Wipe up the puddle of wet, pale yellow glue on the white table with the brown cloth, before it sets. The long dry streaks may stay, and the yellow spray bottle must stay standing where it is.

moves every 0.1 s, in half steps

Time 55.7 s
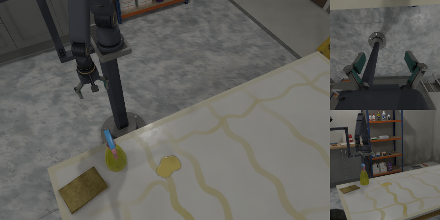C554 R427710422500600500412500453096e432597471

R500500500500500500497
R495506489498500499500
R491516469495498497492
R485526446493498496500
R478536425490496494489
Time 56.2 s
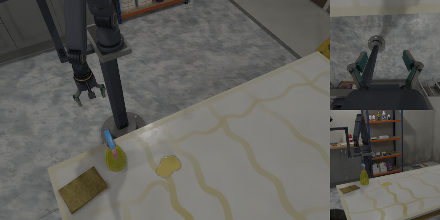C554 R425715413503600496412500452087e430600465

R474542416488496493500
R476544413486496493492
R475542411486494493500
R475542409486494493491
R473542412486496491500
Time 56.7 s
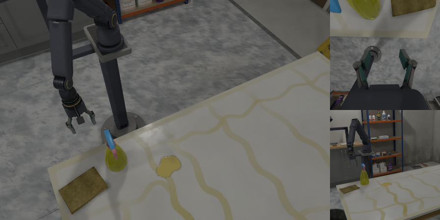C554 R418727388511598485415501447071e419613446

R473542412486496491493
R475542409486496493500
R475542409486496493493
R475542411486496493500
R475542411486496493492
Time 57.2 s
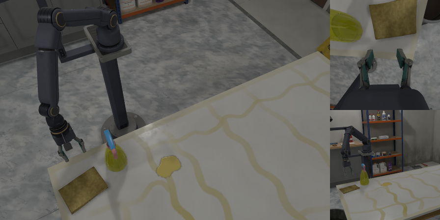C554 R411739364519595474417501444060e407632433

R475542411486496491500
R473542412486496491495
R478536423486496495500
R482528442489498496500
R491516463493498497500
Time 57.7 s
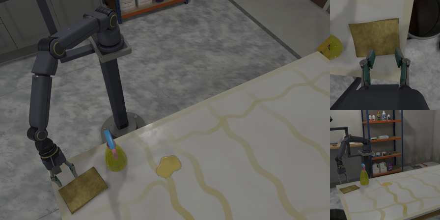C554 R405749344526590466419501441053e401655425

hold
hold
hold
R509512486500502500500
R520526471500504500500
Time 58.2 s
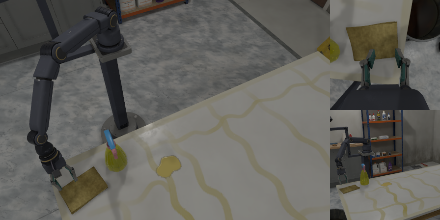C554 R406751341526590465419500441053e402660424

R528536463500506502500
R528538461500508502500
R520538473
R509534486500502500500
R503528493
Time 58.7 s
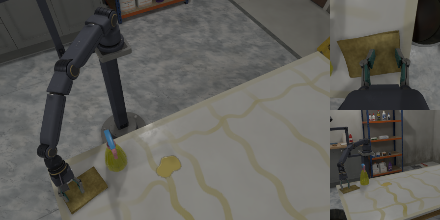C554 R411761334524591465417500445053e410675420

R500520498
hold
R503510503
R503510503502500500497
R503510503502500500508
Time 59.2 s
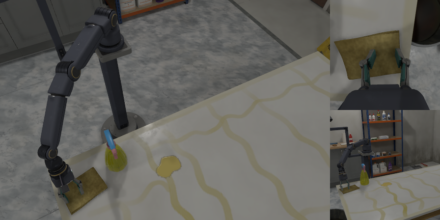C554 R411762333523591464416499445053e411677419

hold
hold
R503510505502500500510
R503510505502500500490
R503508503501500498495
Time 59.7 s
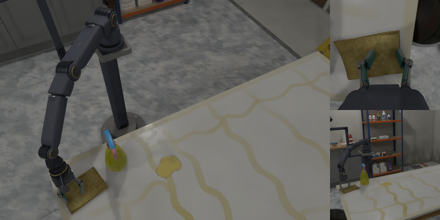C554 R411762333522591464416499445061e411677419

hold
R500506502
hold
hold
hold
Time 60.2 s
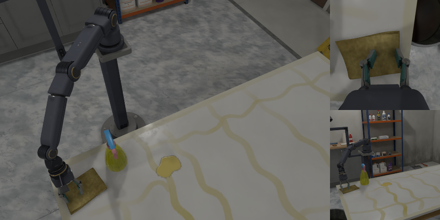C554 R411762333523590464416500446052e411678419

R503508505502498500490
R503506503502498500490
R503504503502500500490
hold
R503504503502500500490
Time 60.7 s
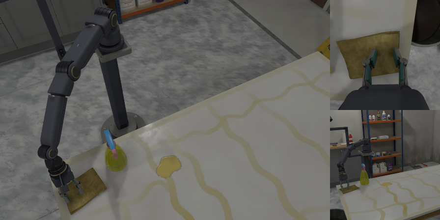C554 R411761333523591464416499445043e411677419

R503506503502500500490
R503506503501498498490
R503506503501498498490
R503508503502500500490
R503508505502500500490
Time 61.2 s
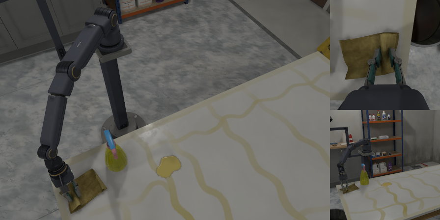C554 R411761333522591464416499445022e411677419

R503508505501500498490
R503508505501500498490
R503508505502500500492
R503508503502500500495
hold
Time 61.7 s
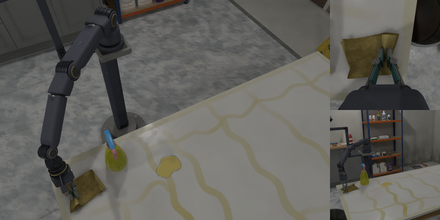C554 R411761333523591464416499445007e411677419

hold
hold
R501486506
R500462508
R496432507
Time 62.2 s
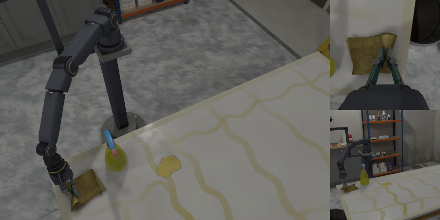C554 R411755334523591465416500445007e410672420

R494412508
R497404507
R507406504
R526410498500500498500
R545416492497500497500
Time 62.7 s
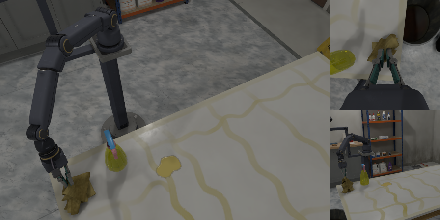C554 R414730335524590464416500445007e410651423

R563430481
R577442476497498497500
R582448473495498497500
R584450472495500497500
R587454478495500497500
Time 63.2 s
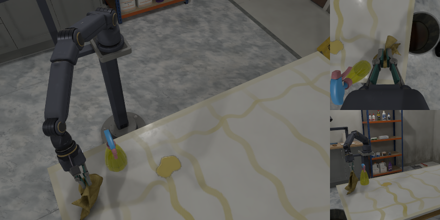C554 R436714328526588461416500445007e422644423

R590458481
R595466492500500500500
R596478506502500501500
R596488517505500503500
R595500527507500504500
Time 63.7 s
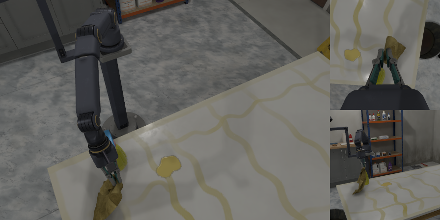C554 R463707329524589463416500445007e437641423

R589514539507500504500
R583530546507500504500
R570546552507500503500
R556560555
R547568559502500501500
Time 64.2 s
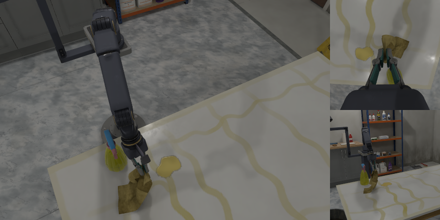C554 R481717341522592467416500445007e449636426

R540568558
R529556547
R520540532
R510520518
R503506505
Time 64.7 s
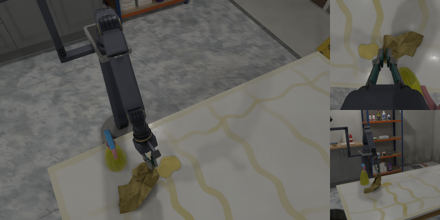C554 R489730352521592467416500445007e454635428

hold
hold
hold
hold
hold
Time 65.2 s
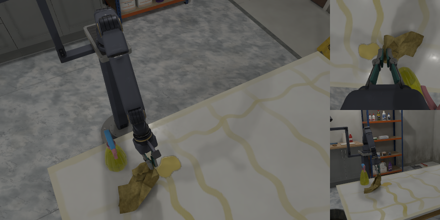C554 R489730352521592468416500445007e454635428

hold
hold
hold
R505506505
R512512509
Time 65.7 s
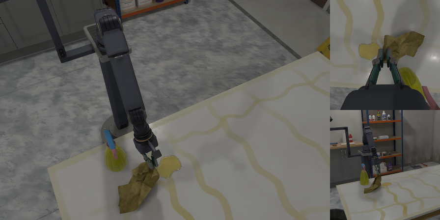C554 R490731353521592468416500445007e455635428

R517518512
R520520516500498500500
R522522515
R523522517500498500500
R521522518
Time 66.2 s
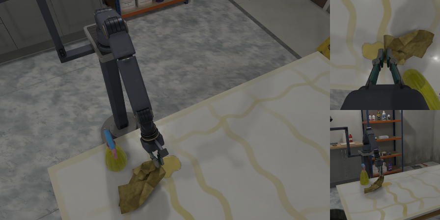C554 R495737357522592468417500444007e459637428

R522520515500498500500
R523520517
R521522518500498500500
R520522516
R520520514500498500500
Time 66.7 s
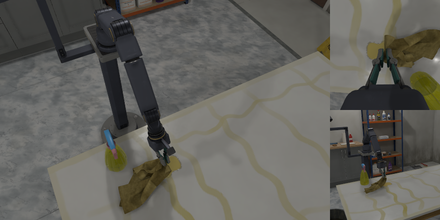C554 R501743362522592468418500443007e463640429

R520520516
R520522516500498500500
R520522514500498500500
R520520516500498500500
R520520516500498500500
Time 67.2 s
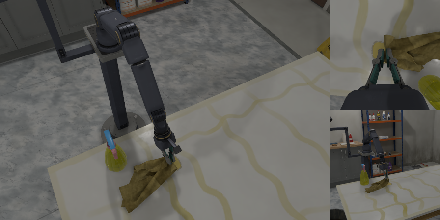C554 R507749366523592469419500441007e468643429

R518520514500498500500
R520520514
R518520514500498500500
R518520514
R520520514500498500500
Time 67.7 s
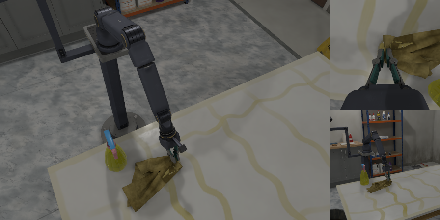C554 R511754370523592469420500440007e472646430

R520520514
R518520514500498500500
R515518513
R515514511500498500500
R515510511
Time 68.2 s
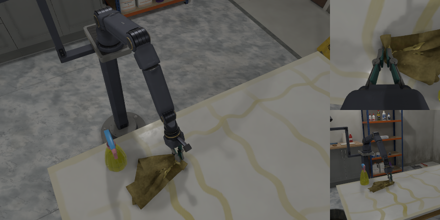C554 R517760374524592469421500438007e476650431

R512504509
R510502508
R510502508
R510504506
R510504506
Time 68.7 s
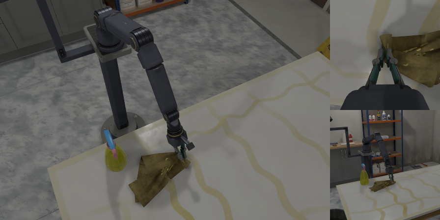C554 R520761376523592470421500438007e479651432

R510502506
R510502506
R509500504
R509500504
R507500504
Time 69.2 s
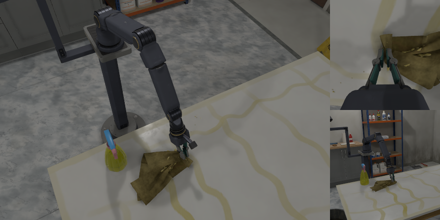C554 R522761377524592470421500438007e481651434

R507500504
R508500506
R508500506
R509500504
R509500504
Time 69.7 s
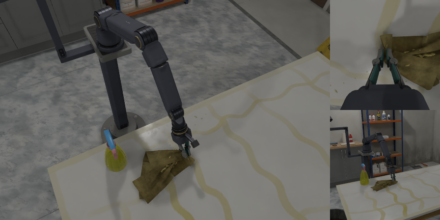C554 R524761379524592469421500438007e483651435

R507500504
R505500505
R505500505
R507500504
R507500504
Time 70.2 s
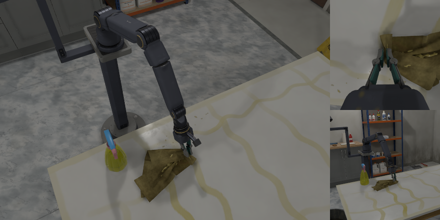C554 R526761380524592470421500438007e484651436

R505500503
R505500503
R505500503
hold
hold
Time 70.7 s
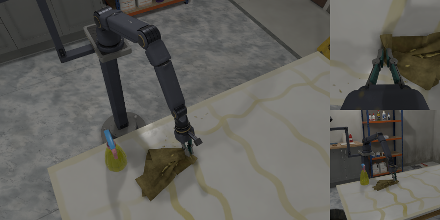C554 R527761381524592469421500438007e485651437

hold
hold
hold
hold
hold
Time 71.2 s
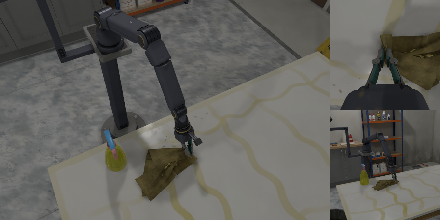C554 R527761381524592470421500438007e485651437

hold
hold
hold
hold
hold
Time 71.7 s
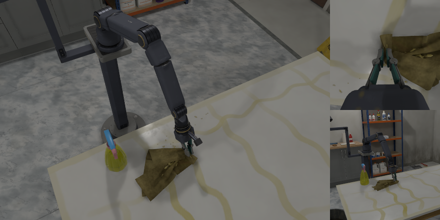C554 R527761381524592470421500438007e485651437

hold
hold
hold
R500500502
R503498503
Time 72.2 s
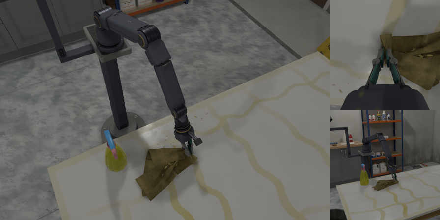C554 R527761381524592470421500438007e485651437

R503494505502500500500
R504492509
R505490511
R505490511500500502500
R502490510
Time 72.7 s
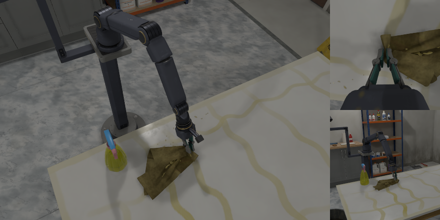C554 R528758384523593470421500438007e486649439

R504490509502500501500
R507490511
R507488513502500501500
R506488515
R506486515
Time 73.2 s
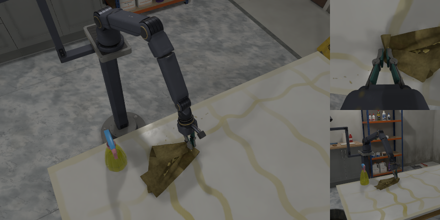C554 R530755387522593472421500438007e487646441

R505484513
R507484513502500501500
R508484515
R508484515
R508484517502500501500
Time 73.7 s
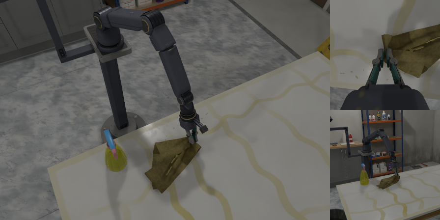C554 R532751391521594473421500438007e488642444

R510482516
R508482515
R508482515500500502500
R510480516
R509478514
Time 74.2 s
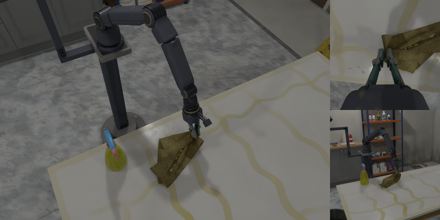C554 R534745395520594474421500438007e490637449

R509478514502500501500
R509476514
R509474514
R509472514
R509472512
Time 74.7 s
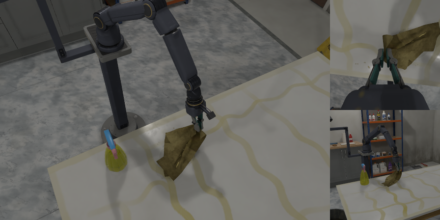C554 R537739399520595475421500438007e490633453

R509474512
R511472514
R511472514
R511472512
R509472514502500501500
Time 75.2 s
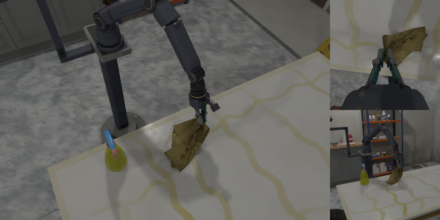C554 R540731403520595475421500438007e490628458

R509470514
R511468512
R511468512
R509466512
R509462512
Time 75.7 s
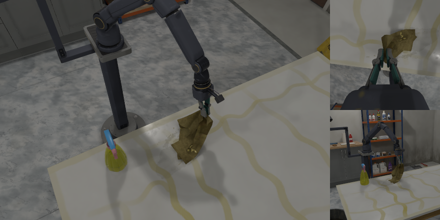C554 R542721407519595476421500438007e489624462

R509460512
R509458510500500502500
R508454508
R508454508502500501500
R506452507
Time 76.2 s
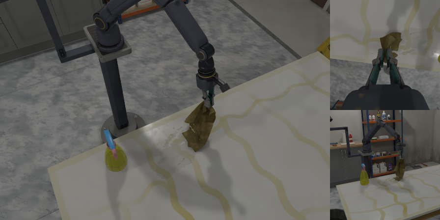C554 R545708409518596477421500438007e486619467

R506450507
R506450507
R506450507502500501500
R506450507
R506450507
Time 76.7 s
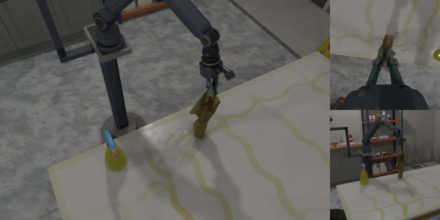C554 R546695411518596478421500438007e483615470

R506450507
R505450505
R503458505502500501500
R503470503
R502484501
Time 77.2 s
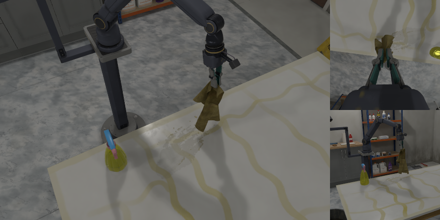C554 R547683413517596479421500438007e481613471

hold
hold
hold
hold
hold
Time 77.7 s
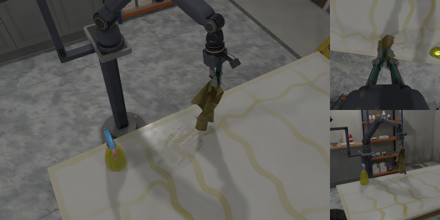C554 R547683413517596479421500438007e481612471

hold
hold
hold
hold
hold
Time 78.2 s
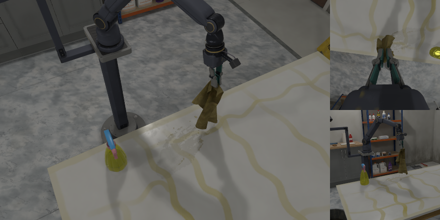C554 R547683413517596479421500438007e481612471

hold
hold
hold
hold
hold
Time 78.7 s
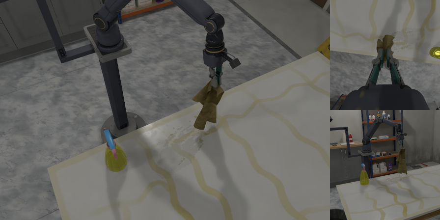C554 R547683413517596479421500438007e481612471

R511510487
R522520472498502499500
R532530460498504499500
R538536452498504499500
R527544450500504498500
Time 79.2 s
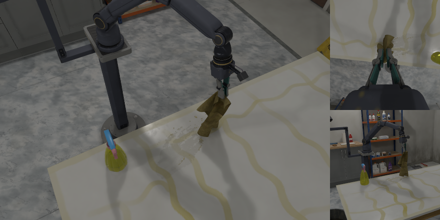C554 R555690403517596477420500440007e488622465

R512548454500504498500
R489548463
R469546472498502499500
R460546477
R458546479
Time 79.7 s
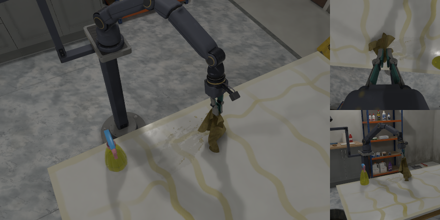C554 R549704394517596476418500442007e489627459

R458546479
R458544477500502500500
R458544477
R458546479
R458546479498502500500
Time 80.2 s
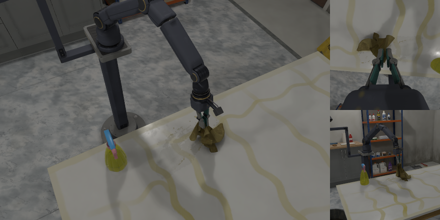C554 R537717388517596476418500443007e485627453

R460546479
R460546479500502498500e494512481
R460544479
R458544479
R461542480
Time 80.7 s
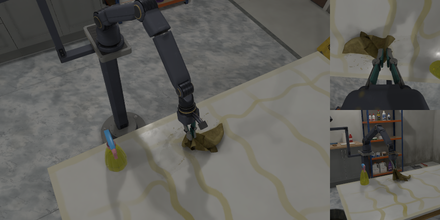C554 R526729382518595475417501444007e483631447

R462540480498502500500
R461540480
R461538480
R462538480500502500500
R462538480
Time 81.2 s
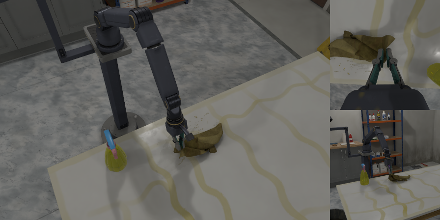C554 R515740376517595474416500445007e479636440

R463538482
R463538482
R463538482500502498500
R462538480498502499500
R461538480
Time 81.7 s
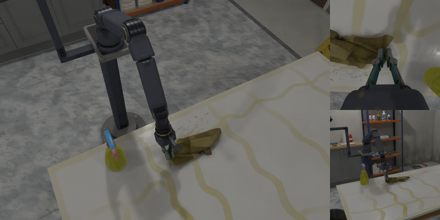C554 R504751371517595473416500446007e473642432

R462538480
R465538481500502500500
R470532484
R474522487
R476514487
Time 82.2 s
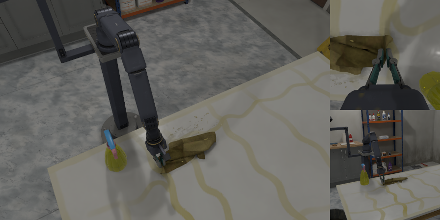C554 R496760367517595473415500447007e467649427

R478506485
R481502488
R481502490
R485504489
R486504491
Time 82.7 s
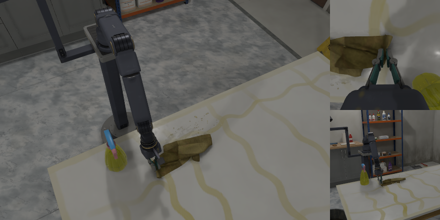C554 R491761363517595473415500447007e463650424

R488502493
R488502493
R488502494
R490502494
R492502494
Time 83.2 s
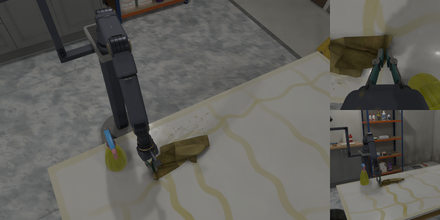C554 R488761361517595473415500447007e460651423

R493500496
R493500496
R495500497
R500488502
R504472509
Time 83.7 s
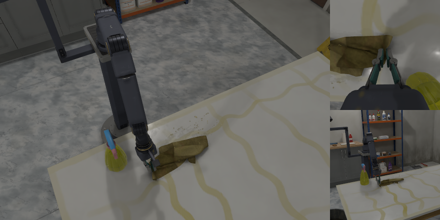C554 R487759361517595473415500447007e459650423

R512456518
R516444523
R518438525
R518438525502498501500
R519438526
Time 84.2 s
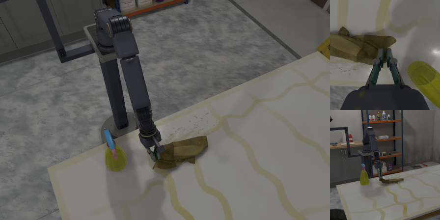C554 R491743368517595473416500446007e462637430

R517438527
R517440527
R515440529502498501500
R516440533
R516440535502498501500
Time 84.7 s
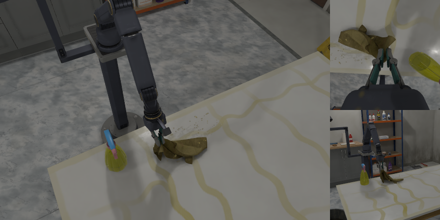C554 R496726376517595474416500445007e463623440

R517440537504500501500
R515442538504500501500
R515442540503498503500
R515440540503498503500
R515440538
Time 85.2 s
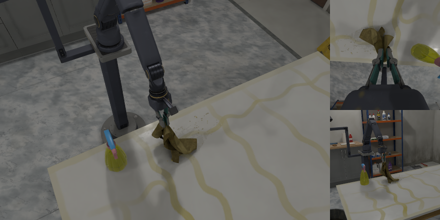C554 R500709387515596477417500444007e463612453

R514438534502500501500
R511438530
R511436528502500501500
R510432524504500501500
R507432521
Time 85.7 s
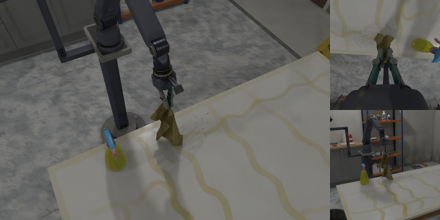C554 R503690395514597479417500445007e460604464

R506444515
R505458511
R501476506
hold
R500500500
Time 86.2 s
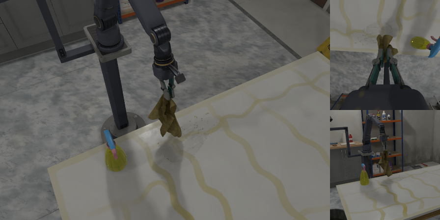C554 R504683397514597480417500444007e458602468

hold
hold
hold
hold
hold
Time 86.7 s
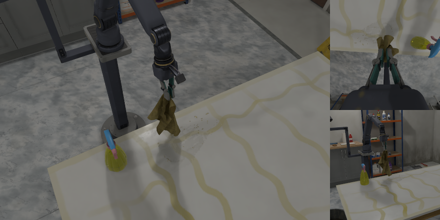C554 R504683397514597480417500444007e458602468

hold
R500500500500500502500
hold
hold
hold
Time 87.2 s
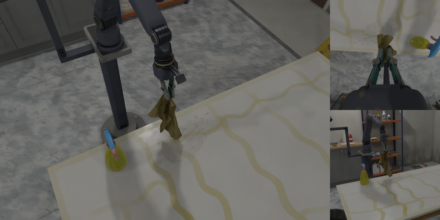C554 R504683397513597480417500444007e458602468

hold
hold
hold
hold
R500518498
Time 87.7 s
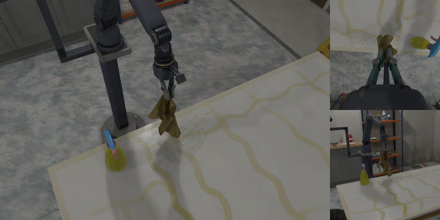C554 R504683397513597480417500444007e458602468

R500540498
R505556503
R512560507500498498500
R526558513
R535550519
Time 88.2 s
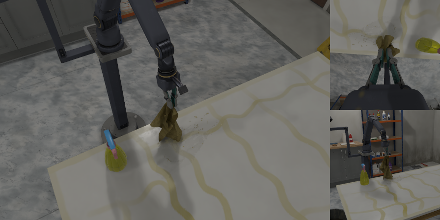C554 R508699399514597480417500443007e462605464

R540546521
R542546521498498499500
R542546523
R540546523
R540544521
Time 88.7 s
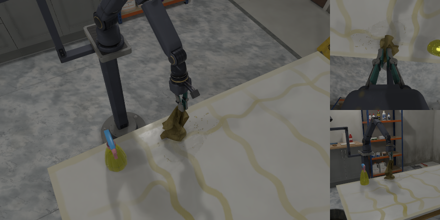C554 R519712405514597479418500443007e472610462

R542544521500498498500
R542546523
R542546523498498499500
R542544521
R540542521
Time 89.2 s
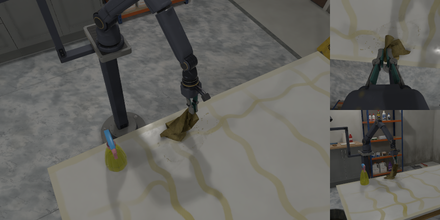C554 R531724411515596478419500442007e482618462

R540542521500498498500
R540542521
R538540522498498499500
R538538520498498499500
R538538520500496498500
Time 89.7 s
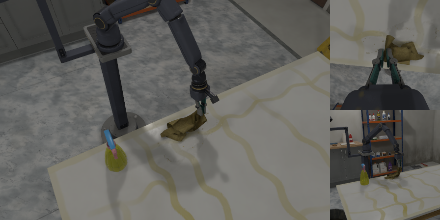C554 R542736417517596477420500440007e492627464

R538538520500496498500
R538538520498498499500
R538538520498498499500
R538538520
R537538518500498498500
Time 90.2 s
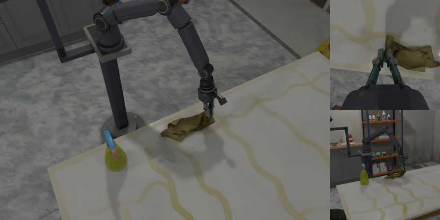C554 R553747423518595477421500438007e501637467

R537540518498496499500
R536540520
R536538520500498498500
R538536520499498496500
R531532517498498499500
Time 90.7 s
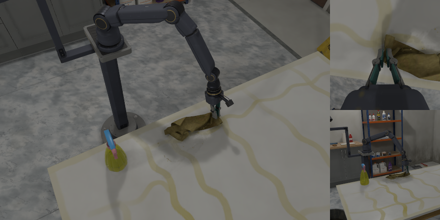C554 R563758428520595476423500436007e507649470

R526524513498498499500
R523514511
R522506513
R522502513500498500500
R519502510
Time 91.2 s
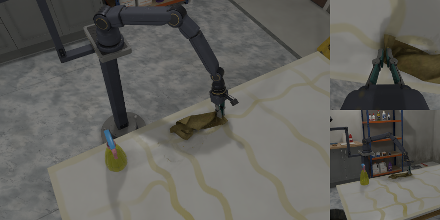C554 R569760432521595475424500435007e510655473

R516504509500498498500
R516504509
R516502509500498498500
R514502507498496499500
R514502507
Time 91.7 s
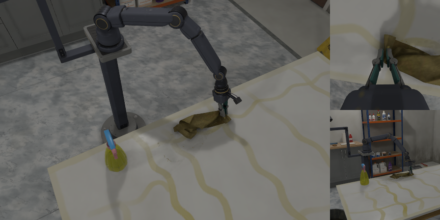C554 R573761434523594474425500434007e512657475

R512500506
R512500506500498500500
R514500505500496498500
R512500507
R512500507500498498500
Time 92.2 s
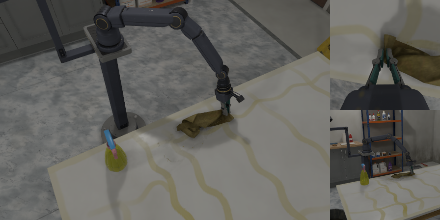C554 R577761436524594475427500432007e512659476

R512494506
R512484506500496500500
R516474509500494500500
R519468510500494500500
R521464511500494500500
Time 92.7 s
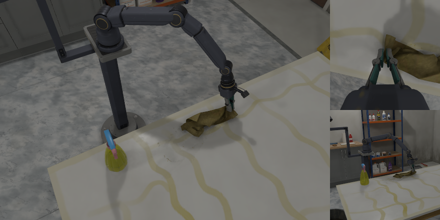C554 R581755438525594475430500429007e512657477

R523464511500494500500
R521464511500494500500
R521464511500494500500
R521462510500494500500
R519460510500494500500
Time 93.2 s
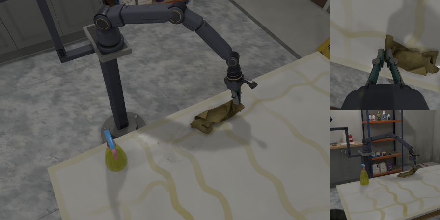C554 R587744441527594477434500425007e512654478

R516458509500496500500
R516456509500496500500
R514454507500496500500
R512452506500496500500
R510450506
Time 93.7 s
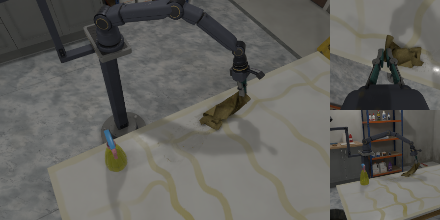C554 R591731443527594478437500422007e510650479

R507450504500498500500
R507450504500496500500
R509450504
R509450502500498502500
R507450503
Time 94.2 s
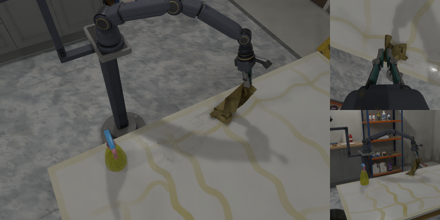C554 R593717444527594479439500421007e509645479

R507450504500498500500
R507450504
R507450504502498500500
R509450504502496500500
R507458503
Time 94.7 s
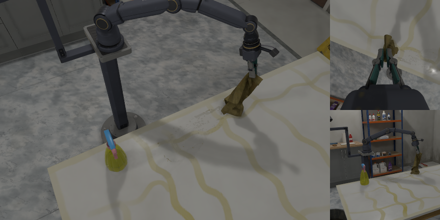C554 R595703446528594480441501419007e508643479

R504470501
R502484501500500502500
hold
hold
hold
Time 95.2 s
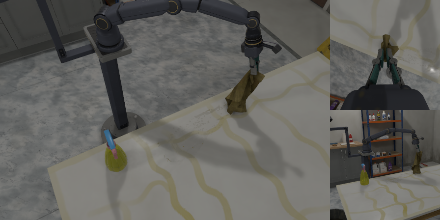C554 R595700446527594480441500419007e508644479

hold
hold
hold
hold
hold
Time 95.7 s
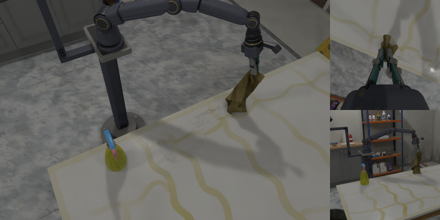C554 R595700446527594480441500419007e508644479

hold
hold
hold
hold
hold
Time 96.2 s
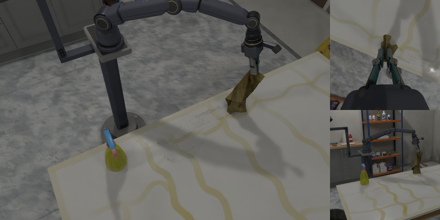C554 R595700446527594480441500419007e508644479

hold
hold
hold
R501520496498498499500
R500544492
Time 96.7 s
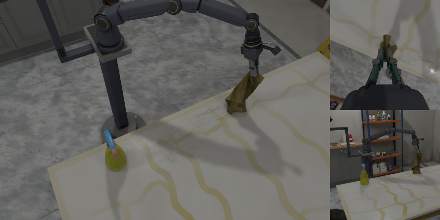C554 R595703445528594480442500419007e508644479

R499562488500498498500
R501574485499498496500
R501578485497498495500
R501576485497498495500
R501576485497496497500
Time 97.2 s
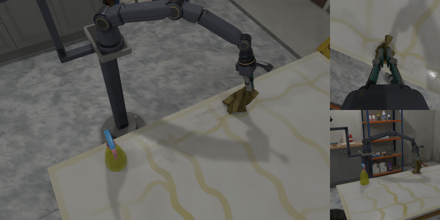C554 R595724441532592479443500418007e510649477

R501572485497496497500
R500568484497498497500
R500566484497498495500
R502564483497496495500
R502562483497496495500
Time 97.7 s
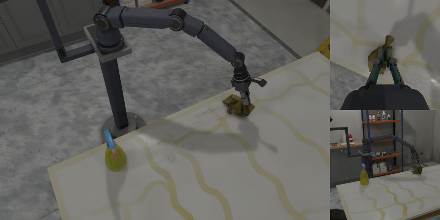C554 R596743437536590477446500416007e512659474

R502562483497496495500
R502560483497496495500
R501550485
R502536491499498496500
R501518496
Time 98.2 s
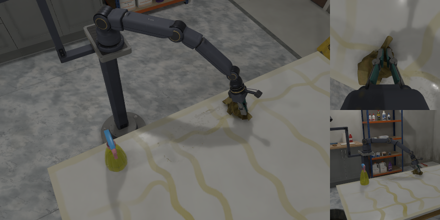C554 R596757433540589476449500414007e512671471

R500506498
hold
hold
hold
hold
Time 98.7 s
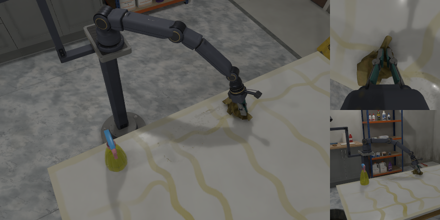C554 R596757433540588476449500414007e512672471

hold
hold
R500498500500500500540
R500496500500500500540
R500496500500500500540
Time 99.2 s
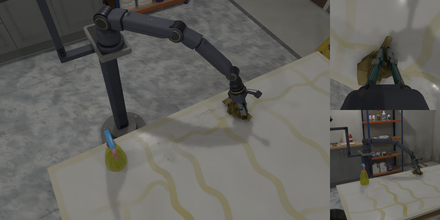C554 R596756433540588476449500414008e512671471

R500496500500500500540
R500496500500500500540
R500494500500500500540
R493486504500500502535
R483474508503502505530
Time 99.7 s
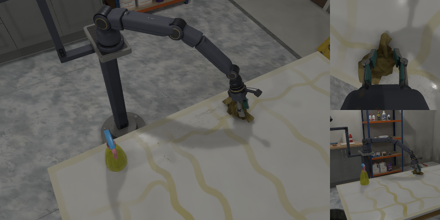C554 R595754433539589477448500414049e512668471

R472454513504502507500
R463436517507502511515
R457428520507504513500
R456428521507504513504e482422519
R457428520509504512500
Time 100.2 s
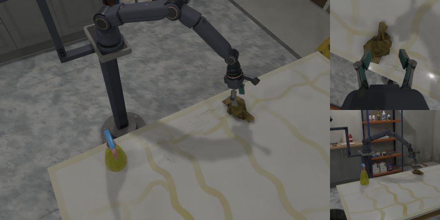C554 R584735438530593481446500416073e508647474

R459430518509504512503
R464440514507502511500
R472454513504502509500
R483476508
hold
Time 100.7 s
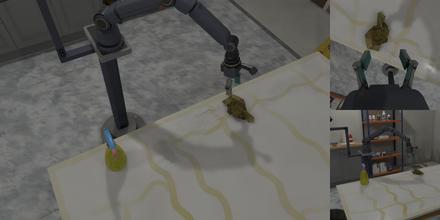C554 R577723442523596484444500417075e503634476

R500500500
hold
hold
hold
hold
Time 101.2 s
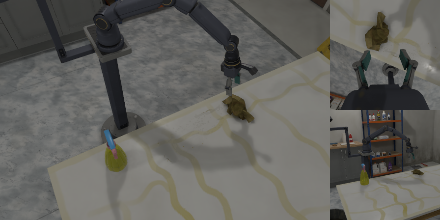C554 R577723442523596484444500417075e503634476

hold
hold
hold
hold
hold
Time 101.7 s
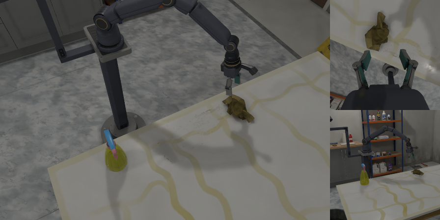C554 R577723442523596484444500417075e503635476

hold
hold
hold
hold
hold
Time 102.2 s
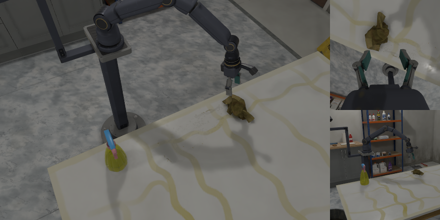C554 R577723442523596484444500417075e503635476

done
